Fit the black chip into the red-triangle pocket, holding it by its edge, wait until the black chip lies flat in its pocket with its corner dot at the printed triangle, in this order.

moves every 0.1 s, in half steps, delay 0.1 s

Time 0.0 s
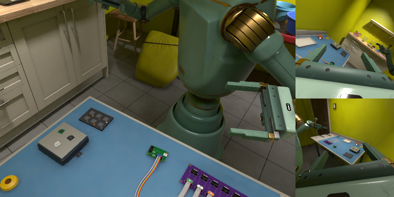C540 R468571461516506401406471483110e504607557 L554579340401507513510469594110e644603389

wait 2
R500502500e507494500 Le501496503
Re512488500 L500502500e501490506
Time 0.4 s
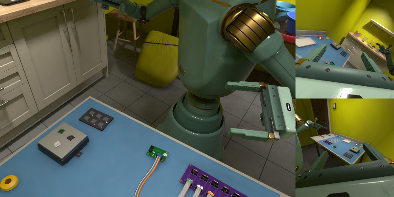C540 R468571461516506401406471483110e504607557 L554579340401507513510469594110e644603389

Re516484501 Le503484507
Re517480499 Le503480507
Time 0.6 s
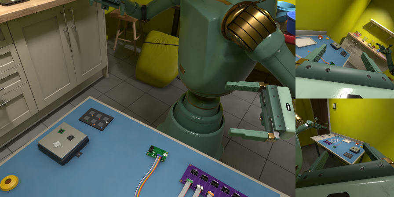C540 R468571461516506401406471483110e505606557 L554579340401507513510469595110e644602390

Re519476500 Le503478507
Re520472498 Le502476508
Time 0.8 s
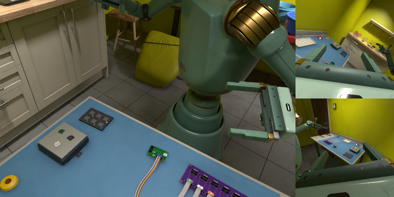C540 R468571461516506401406471483110e507604557 L554579340401507513510469594110e645600390

R500500500e522470499 Le502474508
Re520470498 Le503474507
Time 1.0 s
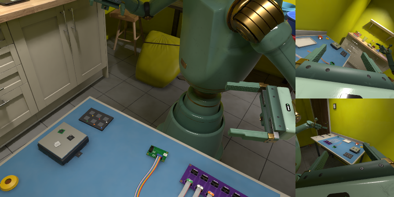C540 R468571461516506402406471483110e509601557 L554579340401507513510469594110e645597391

R499500502e517472499 L500498500e503474507
Re515476498 Le501478506
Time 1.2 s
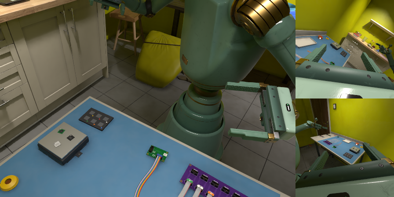C540 R468571461516506401406471483110e511597557 L554579340401507513510469594110e645595392

R500498500e513478499 Le501482506
Re507484500 L503498499
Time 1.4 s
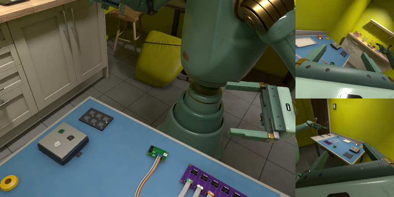C540 R468571462516506402406471483110e513594556 L554579340401507513510469594110e645592393

hold
L500498500
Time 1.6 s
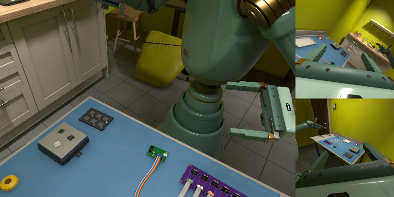C540 R468571461516507402406471483110e514592556 L554579340401507513510469594110e645591393

hold
hold
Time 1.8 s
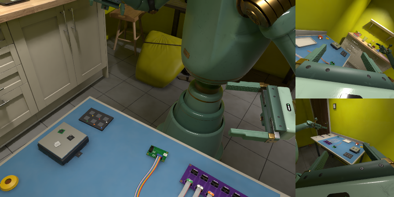C540 R468571461516507402406472483110e514593556 L554579340401507513510469594110e645590393

hold
hold
hold
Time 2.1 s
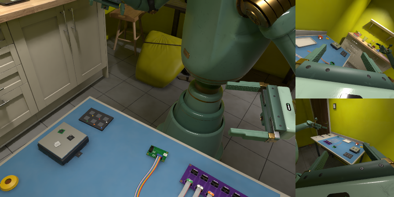C540 R468571461516507402406471483110e514592556 L554579340401507513510469594110e645590393

L496500502502502501500
L490504505504504500500
L480508509508508503500e485512490
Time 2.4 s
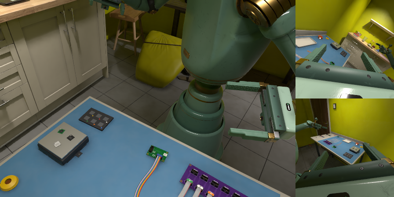C540 R468571461516507402406471483110e514592556 L554579340401507514511468594110e645591393

L472510515512512503500e475520484
L461510520515518502500e469524478
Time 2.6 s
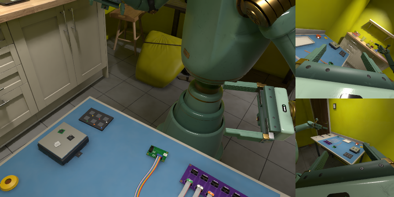C540 R468571461516507402406471483110e514592556 L552580341402506517514466593110e643592392

L452512527518522502500e460528470
L444514533521526501500e453530466
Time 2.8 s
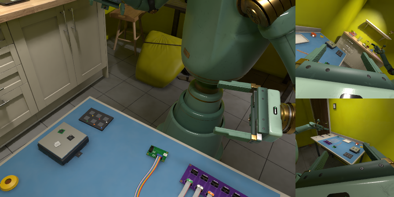C540 R468571461516507402406471483110e514592556 L547581343403503523520461590110e640595389

L438512539522532499500e446530459
L433508545522536495500e436528455
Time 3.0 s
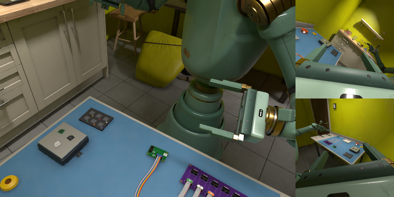C540 R468571461516507402406471483110e514592556 L541583347406500533529454584110e635598386

L429506552521540492500e429526451
L426504557521542490500e422522448
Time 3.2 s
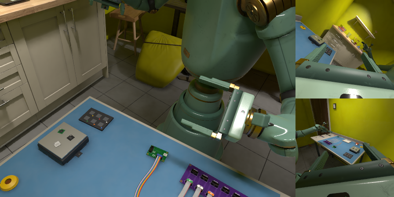C540 R468571461516507402406471483110e514592556 L533584352411498546540446574110e627601381

L421504561523544482500e413518447
L417506564528542470500e406512450
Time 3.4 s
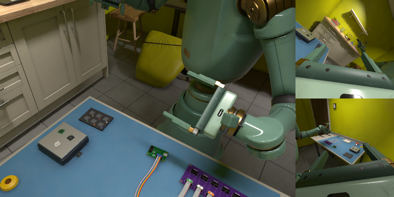C540 R468571461516507402406471483110e514592556 L525585358420496560549439562110e619604375

L412510568533538459500e402508460
L405512572539536446500e398504466
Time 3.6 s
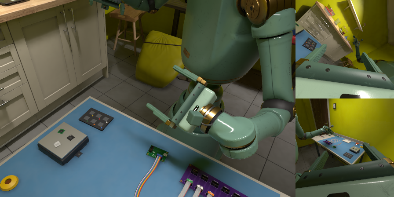C540 R468571461516507402406471483110e514592556 L515585365431497572551428546110e608606369

L403514578536532435500e395496471
L405516587530530427500e396490474
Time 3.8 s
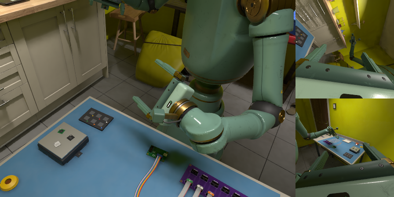C540 R468571461516507402406471483110e514592556 L505587373441498581541413527110e597606365

L412516591521528421500e395480476
L424518590514524419500e400472479
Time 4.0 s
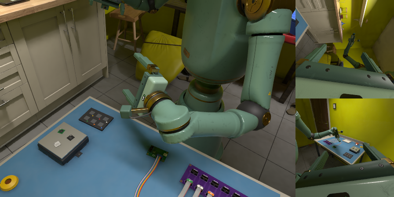C540 R468571461516507402406471483110e514592556 L494589383452502588517402512110e585605362

L435520591504520415500e403464481
L445524586492516415500e404456484
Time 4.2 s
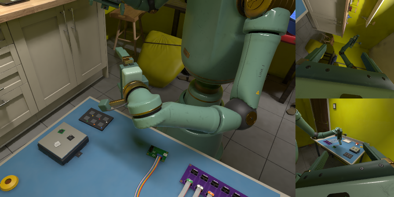C540 R468571461516507402406471483110e514592556 L485591393464510593488401506110e573602360

L456528574484510417500e410450486
L463534559477500417500e417444485
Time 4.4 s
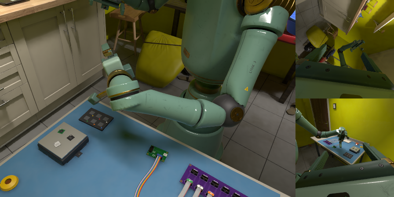C540 R468571461516507402406471483110e514592556 L479593403476522595456410510110e562597358

L467538541467492418500e423438487
L471538520461484423500e429432488
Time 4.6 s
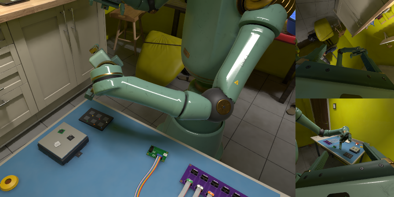C540 R468571461516507402406471483110e514592556 L474597410487536592430430517110e553591357

L472540499455474429500e438428489
L473538476451466436500e447426490
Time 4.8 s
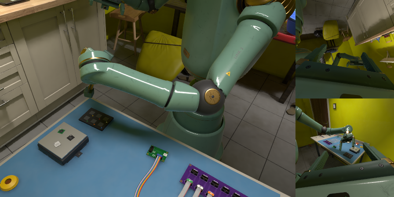C540 R468571461516507402406471483110e514592556 L471602412495551586412457521110e545583356

L474532455448458444500e453426492
L473524438447452452500e462428493
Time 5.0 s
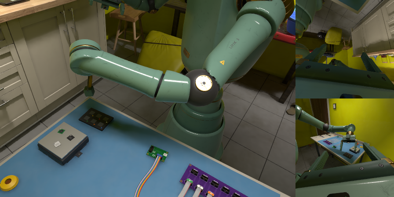C540 R468571461516507402406471483110e514592556 L468606410501567574402484515110e539575355

L474516425449450461500e469430492
L475506416452448467500e474432493
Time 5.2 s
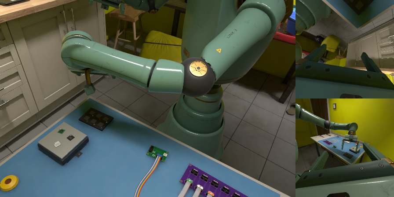C540 R468571461516507402406471483110e514592556 L465609403503580560400505498110e534567354

L475496408454446476500e480434494
L479488409459448483500e484440495
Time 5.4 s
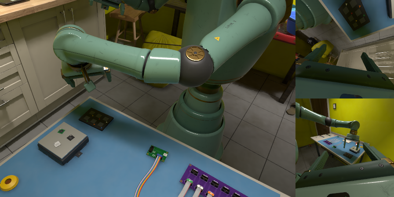C540 R468571461516507402406472483110e514592556 L462610393503589545404516476110e531560353

L483482411461450487500e490444496
L485478415465454492500e492452497
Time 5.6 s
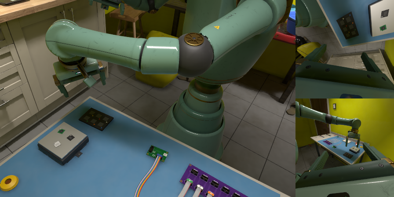C540 R468571461516507402406471483110e514592556 L460609383502595530412517455110e530553353

L487474423470458495500e494458498
L491474433476464497500e498464499
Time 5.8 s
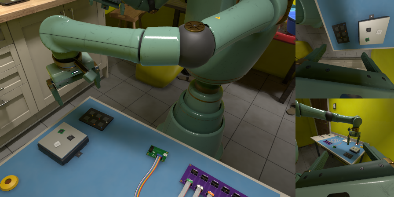C540 R468571461516507402406471483110e514592556 L458607374501598518423512438110e529548352

L495478447481472500500e499472497
L497482460486478500500e500478500
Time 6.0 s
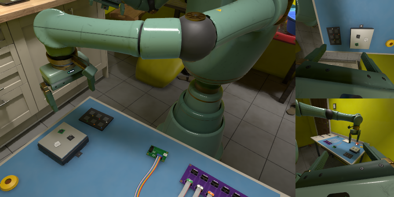C540 R468571461516507402406472483110e514592556 L457604366501600508433507426110e528543352

L499486471490486501500
L500492486493494500500
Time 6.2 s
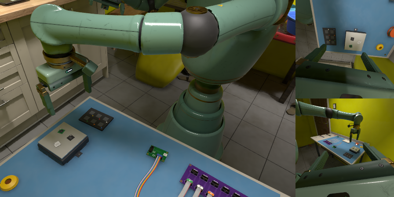C540 R468571461516507402406471483110e514592556 L457602361500600503440502420110e528541352

hold
L501500503500500500500
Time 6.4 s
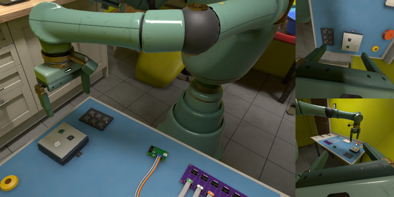C540 R468571461516507402406471483110e514592556 L456601359500600500442500418110e528540352

L502500501
hold
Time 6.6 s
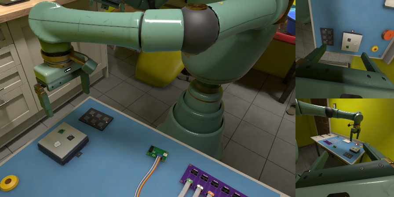C540 R468571461516507402406471483110e514592556 L456601359500600500443500418110e528540352

hold
L498516496500500500460
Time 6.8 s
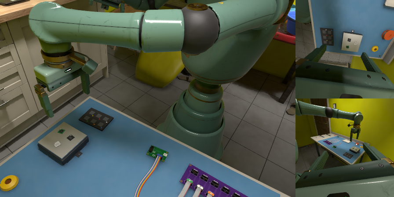C540 R468571461516507402406471483110e514592556 L456601359500600500443500418110e528540352

L495534490500500500460
L492548486500500500460
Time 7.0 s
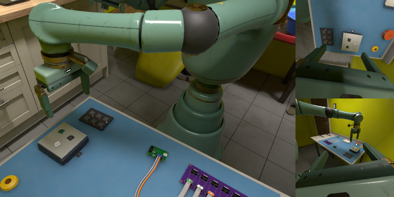C540 R468571461516507402406471483110e514592556 L456603359500600500443500418101e528541352

L492558486500500500460
L494562487500500500467
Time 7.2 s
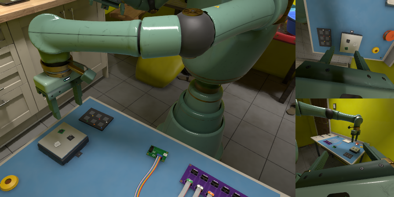C540 R468571461516507402406471483110e514592556 L455608357500600500443500418061e527544354

L495564490
L495564492
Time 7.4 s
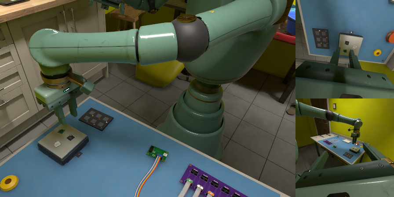C540 R468571461516507402406471483110e514592556 L455615355501600500443501418028e526548356

L496560495
L498550496
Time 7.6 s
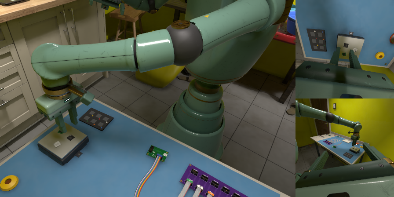C540 R468571461516507402406471483110e514592556 L454622354501600500443501418028e524552359

L499534497
L500516500
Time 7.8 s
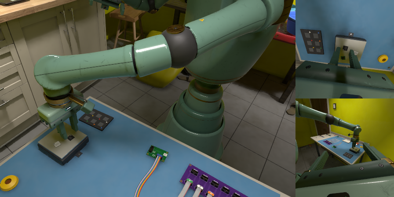C540 R468571461516507402406471483110e514592556 L454628354501600500443501418028e523555362

hold
L502498501500502500500
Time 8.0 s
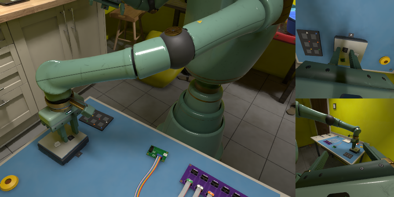C540 R468571461516507402406471483110e514592556 L454631354501600500442500418028e523557364

hold
L500498500
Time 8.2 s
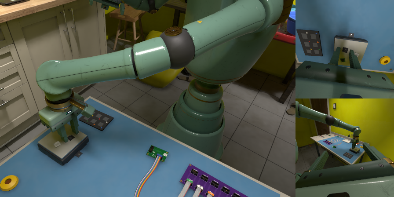C540 R468571461516507402406471483110e514592556 L454631354501600500442500419028e523557363

hold
hold
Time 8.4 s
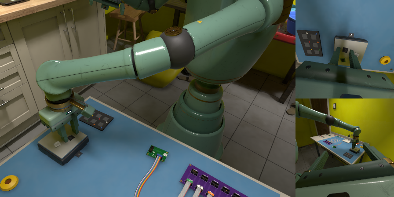C540 R468571461516507402406471483110e514592556 L454631354501600500442500419028e523557364

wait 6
L503502499
L503504499
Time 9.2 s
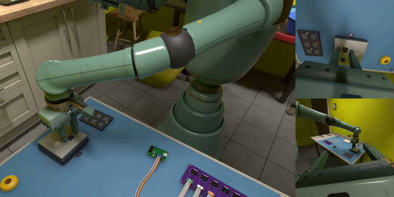C540 R468571461516507402406471483110e514592556 L454631354501600500442500419028e523557364

L503506499
L502504501
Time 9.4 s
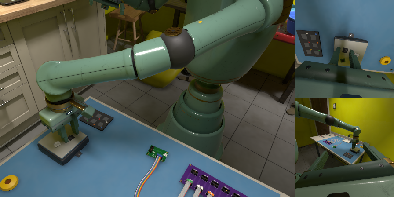C540 R468571461516507402406471483110e514592556 L454631354501600500442500419028e523557364

L500504500
L500504500
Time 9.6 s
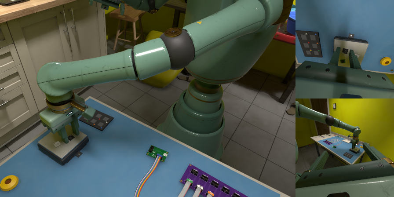C540 R468571461516507402406471483110e514592556 L454632354501600500442501419028e523557364

L500506500
L500498500
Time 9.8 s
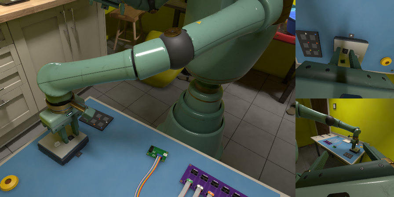C540 R468571461516507402406471483110e514592556 L454632354501600500442500419028e523557364

hold
hold
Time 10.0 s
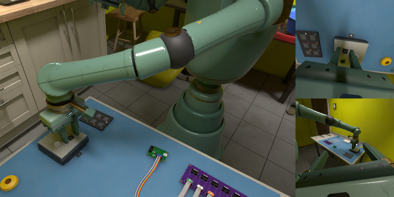C540 R468571461516507402406471483110e514592556 L454632354501600500442500419028e523557364

hold
hold
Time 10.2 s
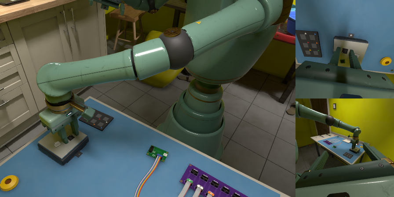C540 R468571461516507402406472483110e514592556 L454632354501600500442500419028e523557364

L502500501
hold
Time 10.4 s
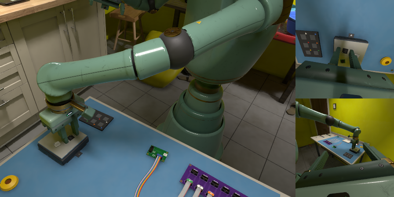C540 R468571461516507402406471483110e514592556 L454632354501600500442500419028e523557364

hold
L501500498500500500485
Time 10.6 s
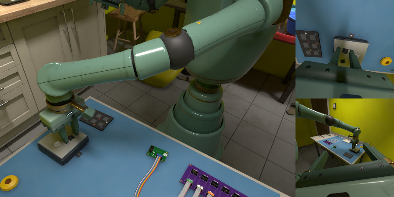C540 R468571461516507402406471483110e514592556 L454632354501600500442500419028e523557364

hold
L502500501
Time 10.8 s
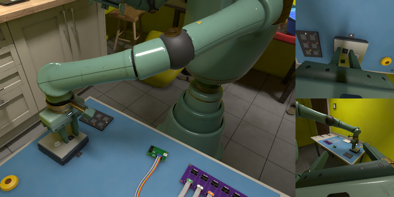C540 R468571461516507402406471483110e514592556 L454632354501600500442500419016e523557364

hold
hold
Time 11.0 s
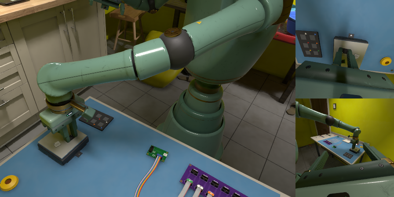C540 R468571461516507402406471483110e514592556 L454632354501600500442500419016e523557364

L502500501500500500496
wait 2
L501490503500506500500
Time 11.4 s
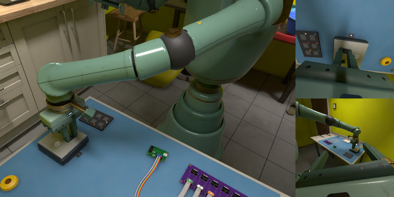C540 R468571461516507402406471483110e514592556 L454632354500600500442500419016e523557364

L502480504500516500500
L504480505500526500500
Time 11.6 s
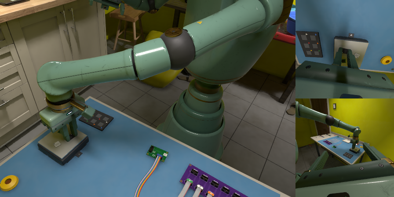C540 R468571461516507402406471483110e514592556 L454631354500600500439500421016e523557363

L507486507500532500500
L507492511500536500500
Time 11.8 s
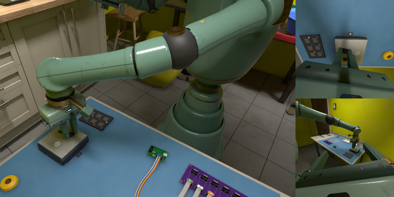C540 R468571461516507402406471483110e514592556 L455629355500600500430500428016e524556361

L505494510500536500500
L506494513501538498500
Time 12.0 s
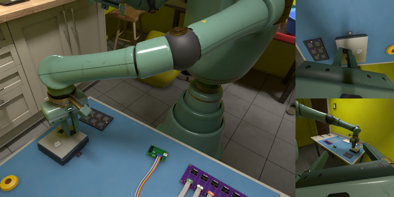C540 R468571461516507402406471483110e514592556 L455628356500600499421500439016e525555360

L508496514501538498500
L509498515500536500500
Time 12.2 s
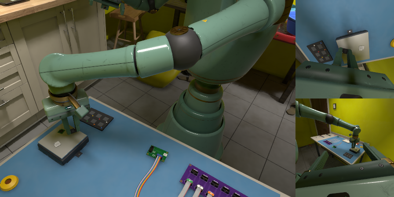C540 R468571461516507402406471483110e514592556 L456628357501600500413501451016e525554359

L510498518502536501500
L512498519502536501500
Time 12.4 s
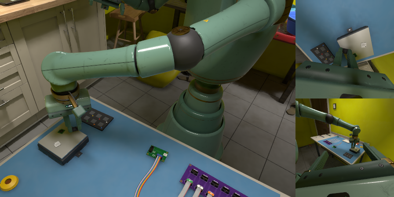C540 R468571461516507402406471483110e514592556 L457628360501600500406500467016e526554357

L510498521500536500500
L512500519500536500500
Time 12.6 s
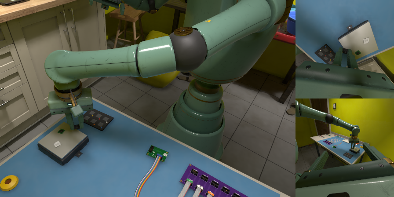C540 R468571461516507402406471483110e514592556 L458628361500600500403500477016e527553356

L512500519500536500500
L510498521500536500500
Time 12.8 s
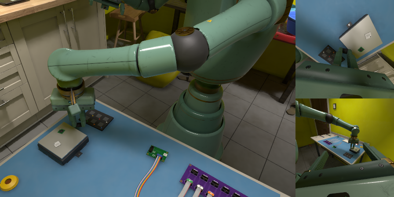C540 R468571461516507402406471483110e514592556 L459628364500600500400500491016e528553355

L510498521500538500500
L510500521500536500500
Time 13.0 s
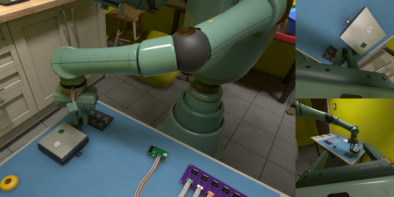C540 R468571461516507402406471483110e514592556 L460628366500600500400500506016e528552354

L512498519500536500500
L512498519500536500500
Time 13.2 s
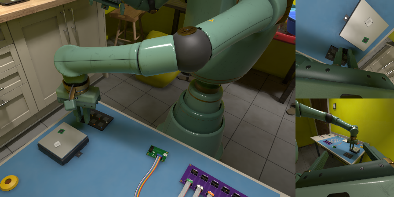C540 R468571461516507402406471483110e514592556 L461628368500600499402500520016e528552354

L510498521500536500500
L510500521500536500500
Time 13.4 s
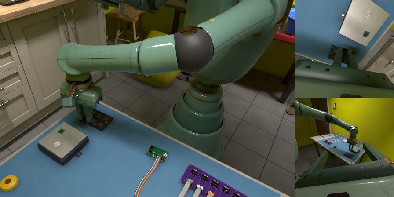C540 R468571461516507402406471483110e514592556 L462628371500600499407500537016e529551353

L510500521501536498500
L510500521503536499500
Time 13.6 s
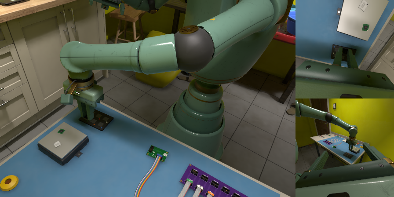C540 R468571461516507402406471483110e514592556 L463628373500600499412501547016e529551353

L509500520502538501500
L510500518500536500500
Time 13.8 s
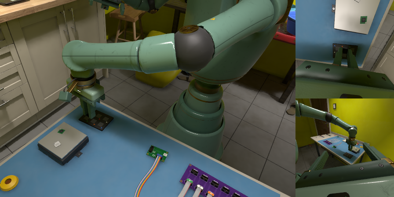C540 R468571461516507402406471483110e514592556 L464628375500600500419500559016e529551353

L512502519500536500500
L510504521500536500500
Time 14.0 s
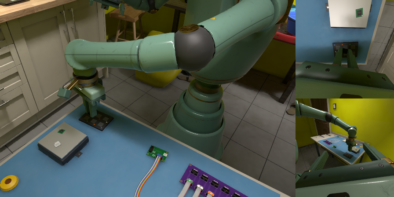C540 R468571461516507402406471483110e514592556 L465628377500600500428500570016e529550353

L510504521500536500500
L512504519500536500500
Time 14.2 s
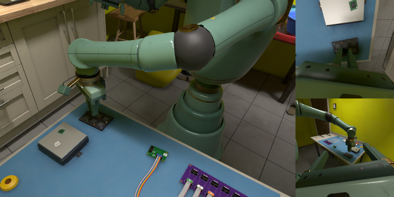C540 R468571461516507402406471483110e514592556 L466629379500600500439500579016e529550353

L512506519500536500500
L512508519500536500500
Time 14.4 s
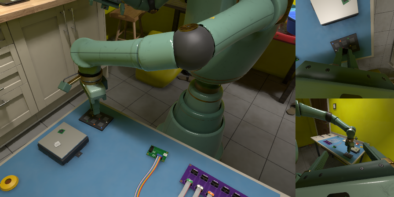C540 R468571461516507402406471483110e514592556 L467629381500600499451501587016e529550353

L510508521502538501500
L510508521502536501500
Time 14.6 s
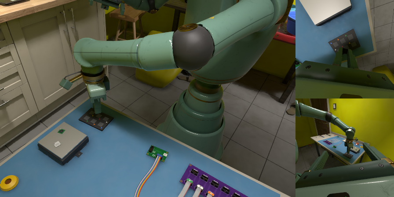C540 R468571461516507402406471483110e514592556 L468630384500600500464500593016e529550353

L512508519500536500500
L510508518500536500500
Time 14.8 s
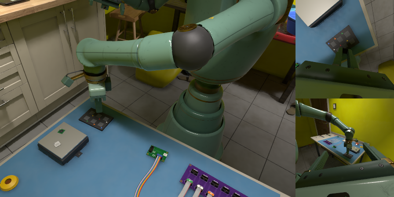C540 R468571461516507402406471483110e514592556 L470632386500600500477500597016e529550353

L508508517500536500500
L509508515500536500500
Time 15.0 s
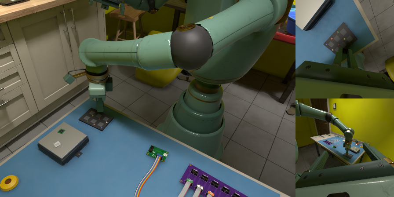C540 R468571461516507402406471483110e514592556 L470632388500600500492500600016e528550353

L508506514500536500500
L507506511500536500500
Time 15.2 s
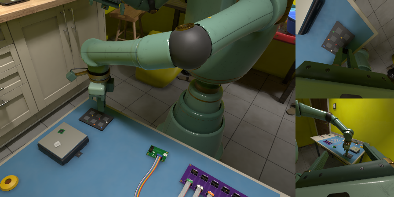C540 R468571461516507402406471483110e514592556 L471633390500600500506500600016e528550354

L505506510500536500500
L505508508500536500500
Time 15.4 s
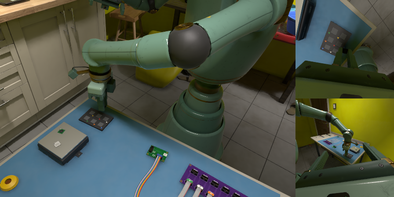C540 R468571461516507402406471483110e514592556 L472634391500600500520500598016e528550354

L505508508500534500500
L503506507502528501500
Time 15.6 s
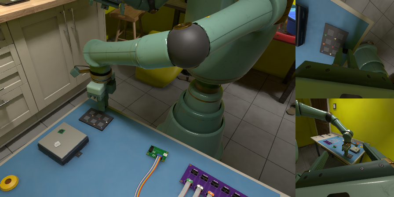C540 R468571461516507402406471483110e514592556 L472635392500600500534501594016e527550355

L502504504502518501500
L503502499500510500500
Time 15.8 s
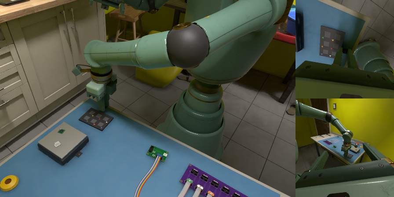C540 R468571461516507402406471483110e514592556 L472636392499600500543500590016e527551355

hold
hold
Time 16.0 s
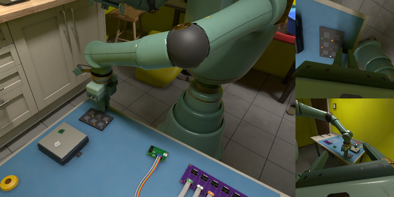C540 R468571461516507402406471483110e514592556 L473636392500600500545500589016e527551355

L500500500
L498504499500498500500
L498506499
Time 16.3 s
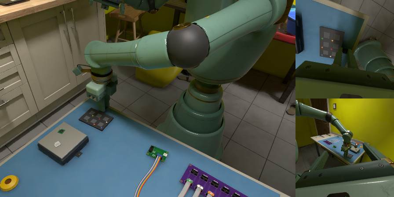C540 R468571461516507402406471483110e514592556 L473636392500600500545500589016e527551355

L497508501
L500510500
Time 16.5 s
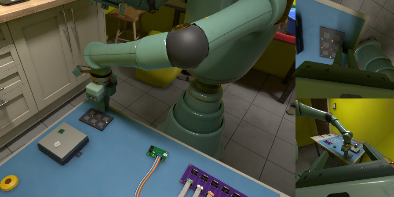C540 R468571461516507402406471483110e514592556 L472637392500600500544500590016e527551356

L500508500
L500504500
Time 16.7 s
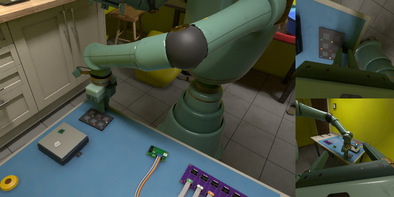C540 R468571461516507402406471483110e514592556 L472638392500600500544500590016e527552356

L502502501
L502502501
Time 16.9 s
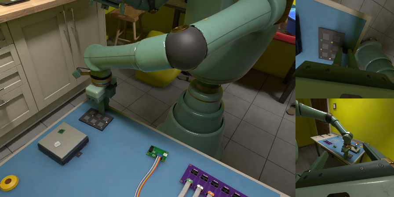C540 R468571461516507402406471483110e514592556 L472639392500600500544500590016e527552356

L501502498
L501504498
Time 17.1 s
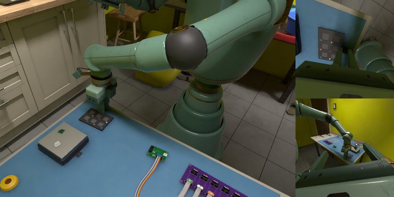C540 R468571461516507402406471483110e514592556 L472639392500600500544500590016e527553356

hold
L502500501
hold
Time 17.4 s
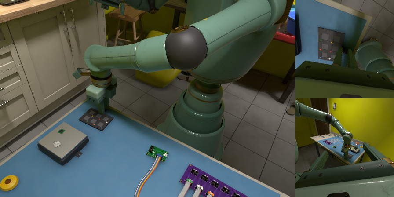C540 R468571462516507402406471483110e514592556 L472639392499600500544500590016e527553356

hold
hold
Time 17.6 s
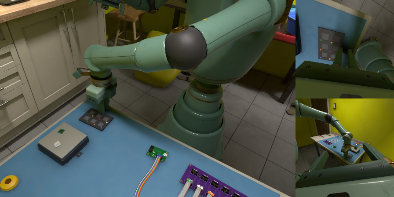C540 R468571461516507402406471483110e514592556 L472639392500600500544500590016e527553356

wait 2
L501498498
hold
L502498501
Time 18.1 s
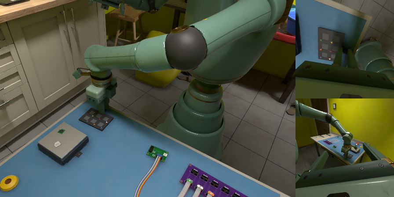C540 R468571461516507402406471483110e514592556 L472639392500600500544500590016e527553356

L502498501
hold
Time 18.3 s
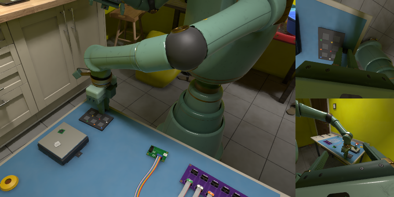C540 R468571461516507402406471483110e514592556 L472639392500600500544500590016e527553356

hold
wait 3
L501500498500500500510
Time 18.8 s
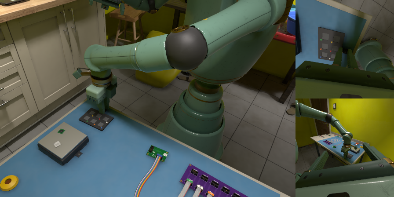C540 R468571461516507402406471483110e514592556 L472639392500600500544500590016e527552356

L501500498500500500509
hold
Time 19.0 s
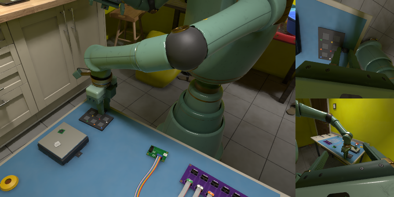C540 R468571461516507402406471483110e514592556 L472639392500600500544500590026e527553356

hold
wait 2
L499494502498492506500
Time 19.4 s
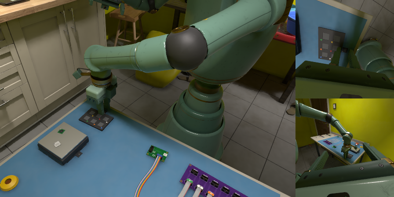C540 R468571461516507402406471483110e514592556 L472639392500600500544500590025e527553356

L499490502495484511500
L499486502495476516500
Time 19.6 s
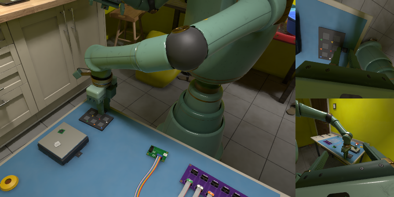C540 R468571461516507402406471483110e514592556 L472639392498600500542501591025e527552356

L497482501494470517503
L497480501493470519500
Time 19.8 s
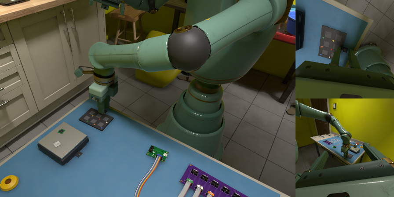C540 R468571461516507402406471483110e514592556 L472637392491599496531507595027e529551353

L497482501494470520500
L500484500494468520500
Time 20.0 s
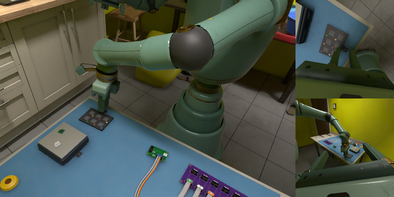C540 R468571461516507402406471483110e514592556 L471635392485599493522510597028e529551353

L500482500493468519507
L499482502493470519500
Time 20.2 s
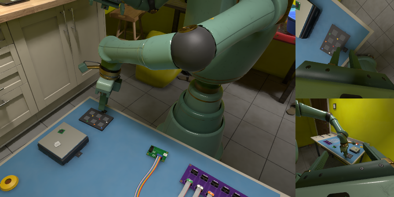C540 R468571461516507402406471483110e514592556 L471633392479597489508513599028e530550352

L499484502493468519504
L500484500493468519500
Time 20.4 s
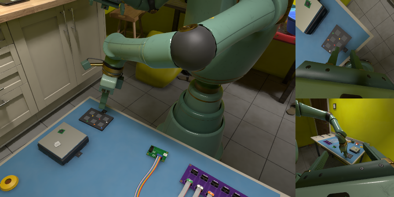C540 R468571461516507402406471483110e514592556 L471631392473595483496516599035e530550352

L500484500493470519505
L502484501494470520500e482482517
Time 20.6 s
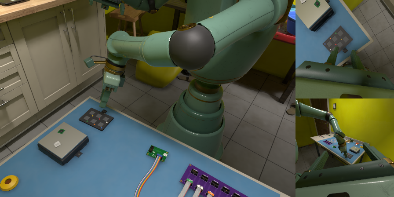C540 R468571461516507402406471483110e514592556 L471630392469592477482518597039e529550353

L502484501494468520505e480476520
L501484498494468517500e477474526
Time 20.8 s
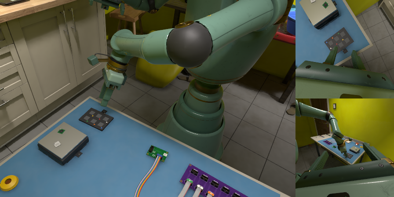C540 R468571461516507402406471483110e514592556 L471628392465589471469518593044e527548354

L501486498494468517503e476478530
L501488498493468519500e476482534
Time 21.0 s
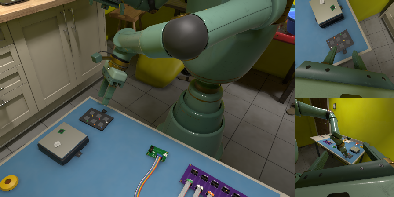C540 R468571461516507402406471483110e514592556 L471626392463586465457518588049e525545357

L503490499493468519500e475482536
L503490499493470519500e476486537
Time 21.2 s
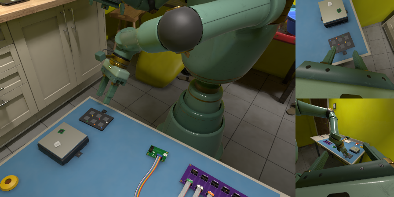C540 R468571461516507402406471483110e514592556 L471625392461582458445516582052e522543361

L501492498493470519500e476486542
L502492497493468519500e479492541
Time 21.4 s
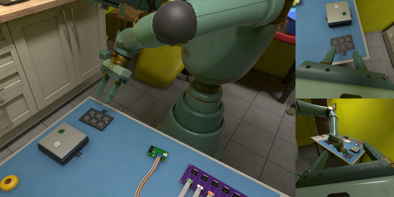C540 R468571461516507402406472483110e514592556 L471624392461578451434513574052e520542364

L504494498493468519503e479494544
L502496497493468519500e480494547
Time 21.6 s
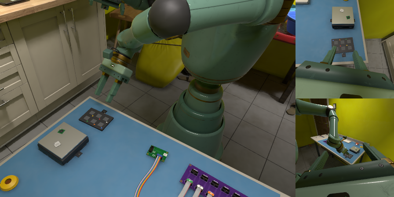C540 R468571461516507402406471483110e514592556 L471623392461573444425510565052e517541369

L502498497494470517500
L502502497496478514500
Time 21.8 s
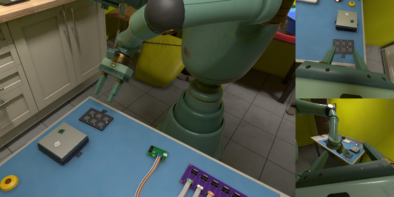C540 R468571461516507402406471483110e514592556 L472623391463569438417506555055e515540374

L502504497496486510500e491502525
L502502497497492505500
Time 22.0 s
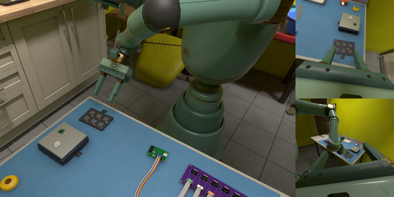C540 R468571461516507402406471483110e514592556 L472623391465566433412501547055e514541377

hold
hold
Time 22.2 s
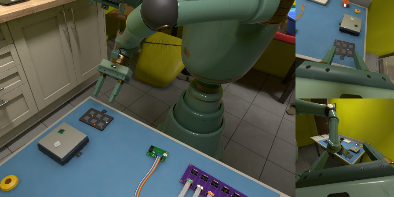C540 R468571461516507402406471483110e514592556 L472624391466564431410500544055e513541379

hold
L502514501501500498473
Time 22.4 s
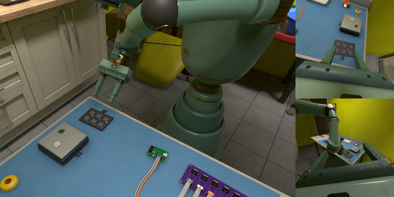C540 R468571461516507402406471483110e514592556 L472624390466564431410500544055e513541379

L501530503
L501542503
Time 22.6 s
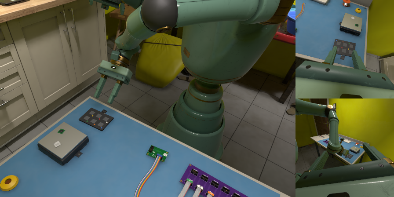C540 R468571461516507402406471483110e514592556 L472626391467565431410500544032e513542379

L501546503
L502540501502502501500
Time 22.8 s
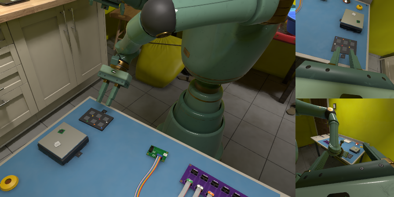C540 R468571461516507402406471483110e514592556 L472631391467565431410501544028e513545380

L500526500
L502514501
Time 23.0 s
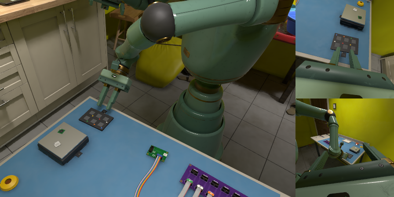C540 R468571461516507402406471483110e514592556 L472635391466565432410500545028e513549381

hold
hold
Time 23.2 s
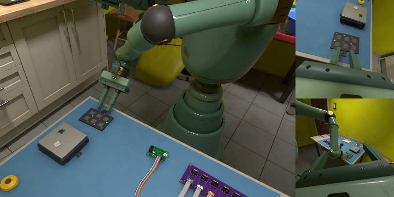C540 R468571461516507402406471483110e514592556 L472636391466565432411500545028e514551381

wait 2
L501502498
L501504498500498500500
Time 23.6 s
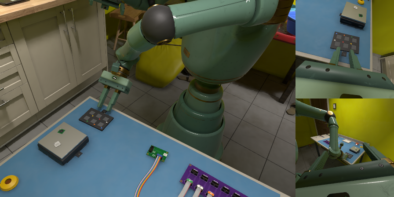C540 R468571461516507402406471483110e514592556 L472636391466565432411500545028e514551381

L500504500
L500504500
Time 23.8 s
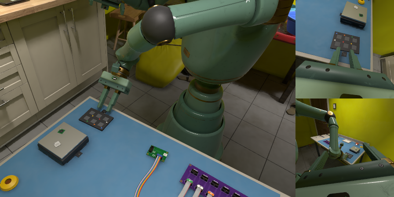C540 R468571461516507402406471483110e514592556 L472637391466565432410500544028e514551381

L502506501
L502506501
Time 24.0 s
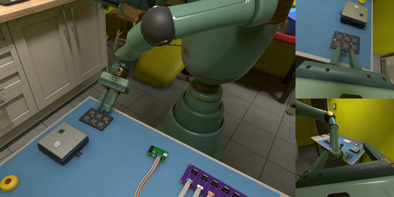C540 R468571461516507402406471483110e514592556 L472637391467565432410500544028e514552382

L500504500
L500504500
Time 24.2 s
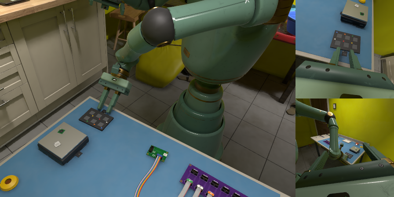C540 R468571461516507402406471483110e514592556 L472638391467565432410500544028e514553382

L500504500
L500500500
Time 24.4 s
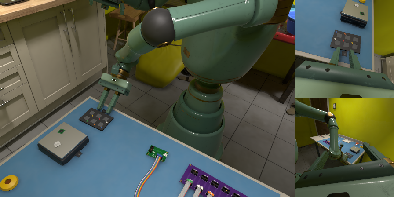C540 R468571461516507402406471483110e514592556 L472639391467565432410500544028e514553382

hold
hold
hold
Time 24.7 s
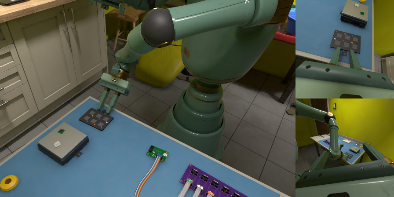C540 R468571461516507402406471483110e514592556 L472639391467565432410500544028e514553382

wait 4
L500500500500500500485
hold
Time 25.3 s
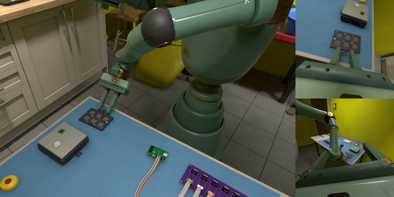C540 R468571461516507402406471483110e514592556 L472639391466565432410500544026e514553382

hold
hold
L502500501500500500496
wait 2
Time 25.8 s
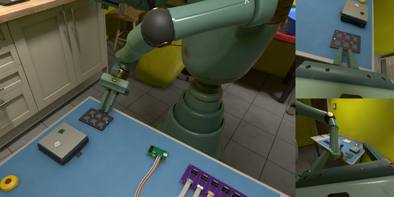C540 R468571461516507402406471483110e514592556 L472639391467565431410500544016e514553382

L500482500
L498466496
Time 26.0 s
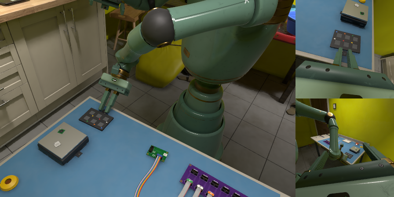C540 R468571461516507402406471483110e514592556 L472638391467565432410500544016e514553382

L491470480
L484486466500502500500
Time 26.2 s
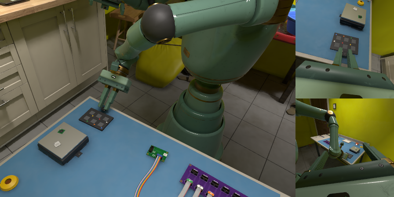C540 R468571461516507402406471483110e514592556 L471634390466565432410500544016e514550381

L484504469
L488516481
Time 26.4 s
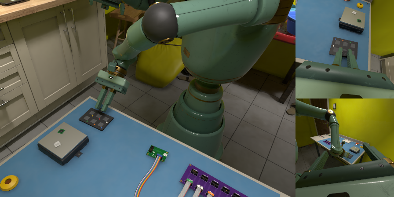C540 R468571461516507402406471483110e514592556 L469634386466565432411500545016e515549377

L495512492
hold
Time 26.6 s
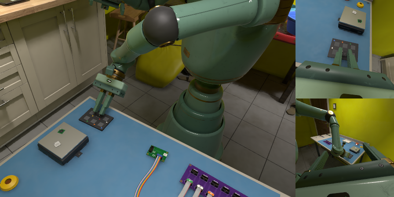C540 R468571461516507402406471483110e514592556 L468636385466565432411500545016e515550377

hold
hold
L500500500
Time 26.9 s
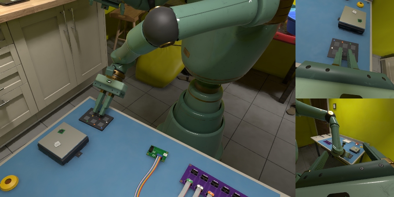C540 R468571461516507402406471483110e514592556 L468636385466565432411500545016e515550377

L498504499
L501508498
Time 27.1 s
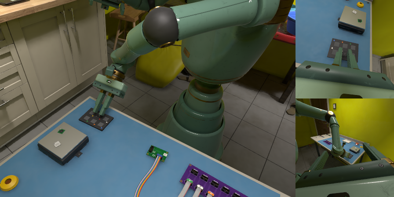C540 R468571461516507402406471483110e514592556 L468636384466565432411500545016e515550377

L501506498
L500504500
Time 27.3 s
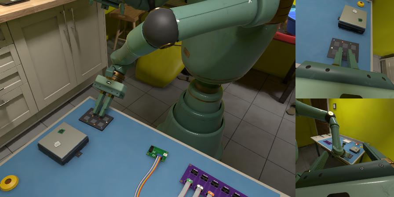C540 R468571461516507402406471483110e514592556 L468637384466565432411500545016e515551377

L502504501
L502504501
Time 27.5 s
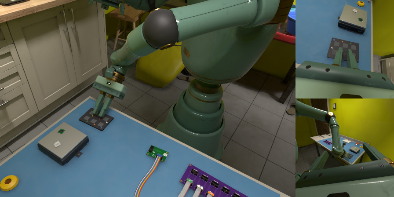C540 R468571461516507402406471483110e514592556 L468637384466565432411500545016e515552377

L500500500
hold
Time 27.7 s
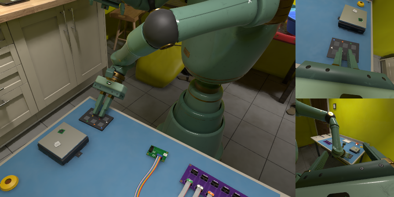C540 R468571461516507402406471483110e514592556 L468637384466564432411500545016e515552378

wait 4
L502498501500498500500
L503498502
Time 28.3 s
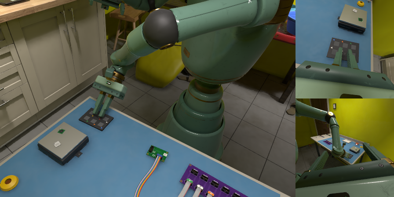C540 R468571461516507402406471483110e514592556 L468637384466565432411500545016e515552378

hold
hold
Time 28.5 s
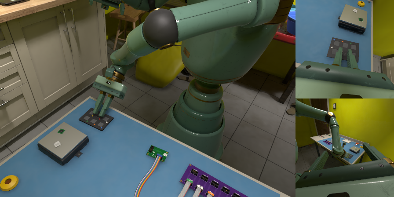C540 R468571461516507402406471483110e514592556 L468637384466565432410500544016e515552378

hold
L500498500
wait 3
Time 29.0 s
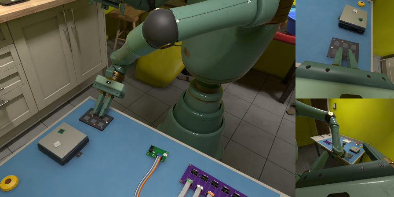C540 R468571461516507402406471483110e514592556 L468637384466565432410500544016e515552378

L501498498500500500510
L501498498500500500509
hold
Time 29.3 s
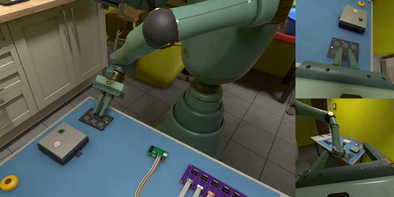C540 R468571461516507402406471483110e514592556 L468637384466565432410500544021e515551378

hold
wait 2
L501486503
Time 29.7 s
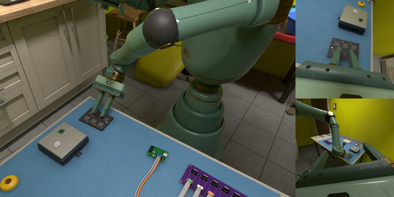C540 R468571461516507402406471483110e514592556 L468637384466565432410500544025e515551378

L504466505500500500512
L509440513
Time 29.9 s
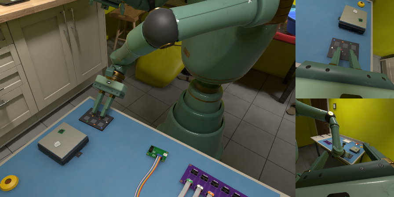C540 R468571461516507402406471483110e514592556 L468636384466565432410500544025e515551377

L510420521500500500516
L513410527
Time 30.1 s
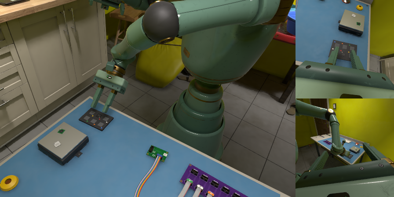C540 R468571461516507402406471483110e514592556 L469629386466565432410500544037e514545377

L517412530
L513432525
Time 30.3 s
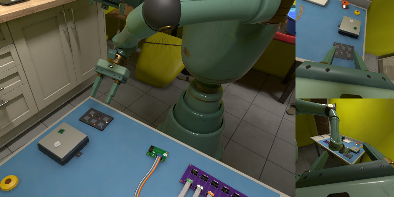C540 R468571461516507402406471483110e514592556 L470620389466565432410500545053e514538376

L508454517
L505476508
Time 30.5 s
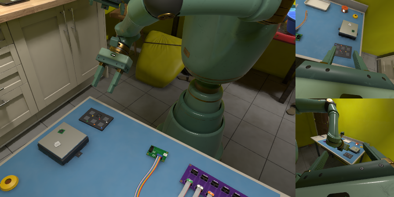C540 R468571461516507402406471483110e514592556 L472611392466565432410500545053e514530377

L503492502
hold
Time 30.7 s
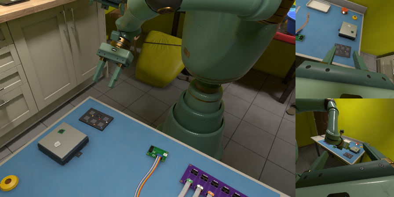C540 R468571461516507402406471483110e514592556 L472609393466565432410500544053e514530377

hold
hold
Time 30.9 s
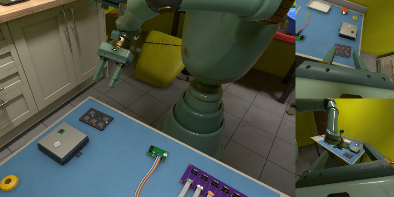C540 R468571461516507402406471483110e514592556 L472609393466565432410500544053e514529377

hold
hold
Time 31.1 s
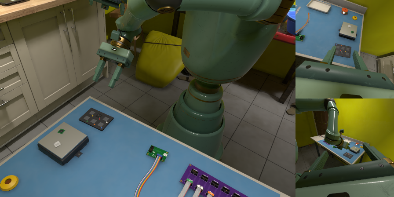C540 R468571461516507402406471483110e514592556 L472609393466565432410500544053e514529377

hold
hold
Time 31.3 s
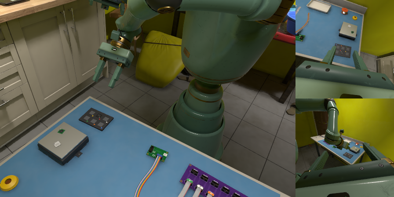C540 R468571461516507402406471483110e514592556 L472609393466565432410500544053e514529377

hold
hold
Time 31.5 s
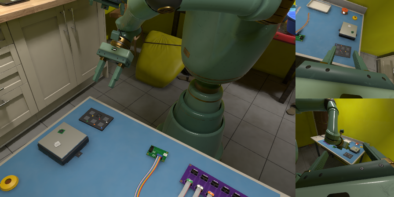C540 R468571461516507402406471483110e514592556 L472609393466565432410500544053e514529377

hold
hold
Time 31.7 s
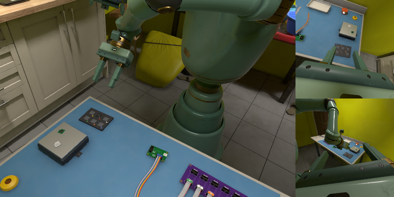C540 R468571461516507402406471483110e514592556 L472609393466565432410500544053e514530377

hold
hold
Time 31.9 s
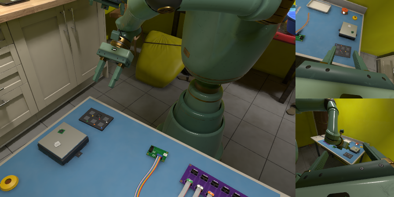C540 R468571461516507402406471483110e514592556 L472609393466565432410500544053e514530377

hold
hold
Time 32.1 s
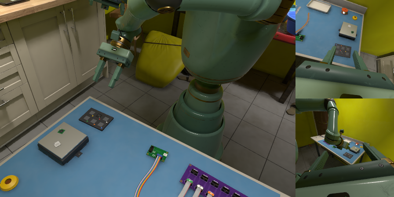C540 R468571461516507402406471483110e514592556 L472609393466565432410500544053e514530377

done
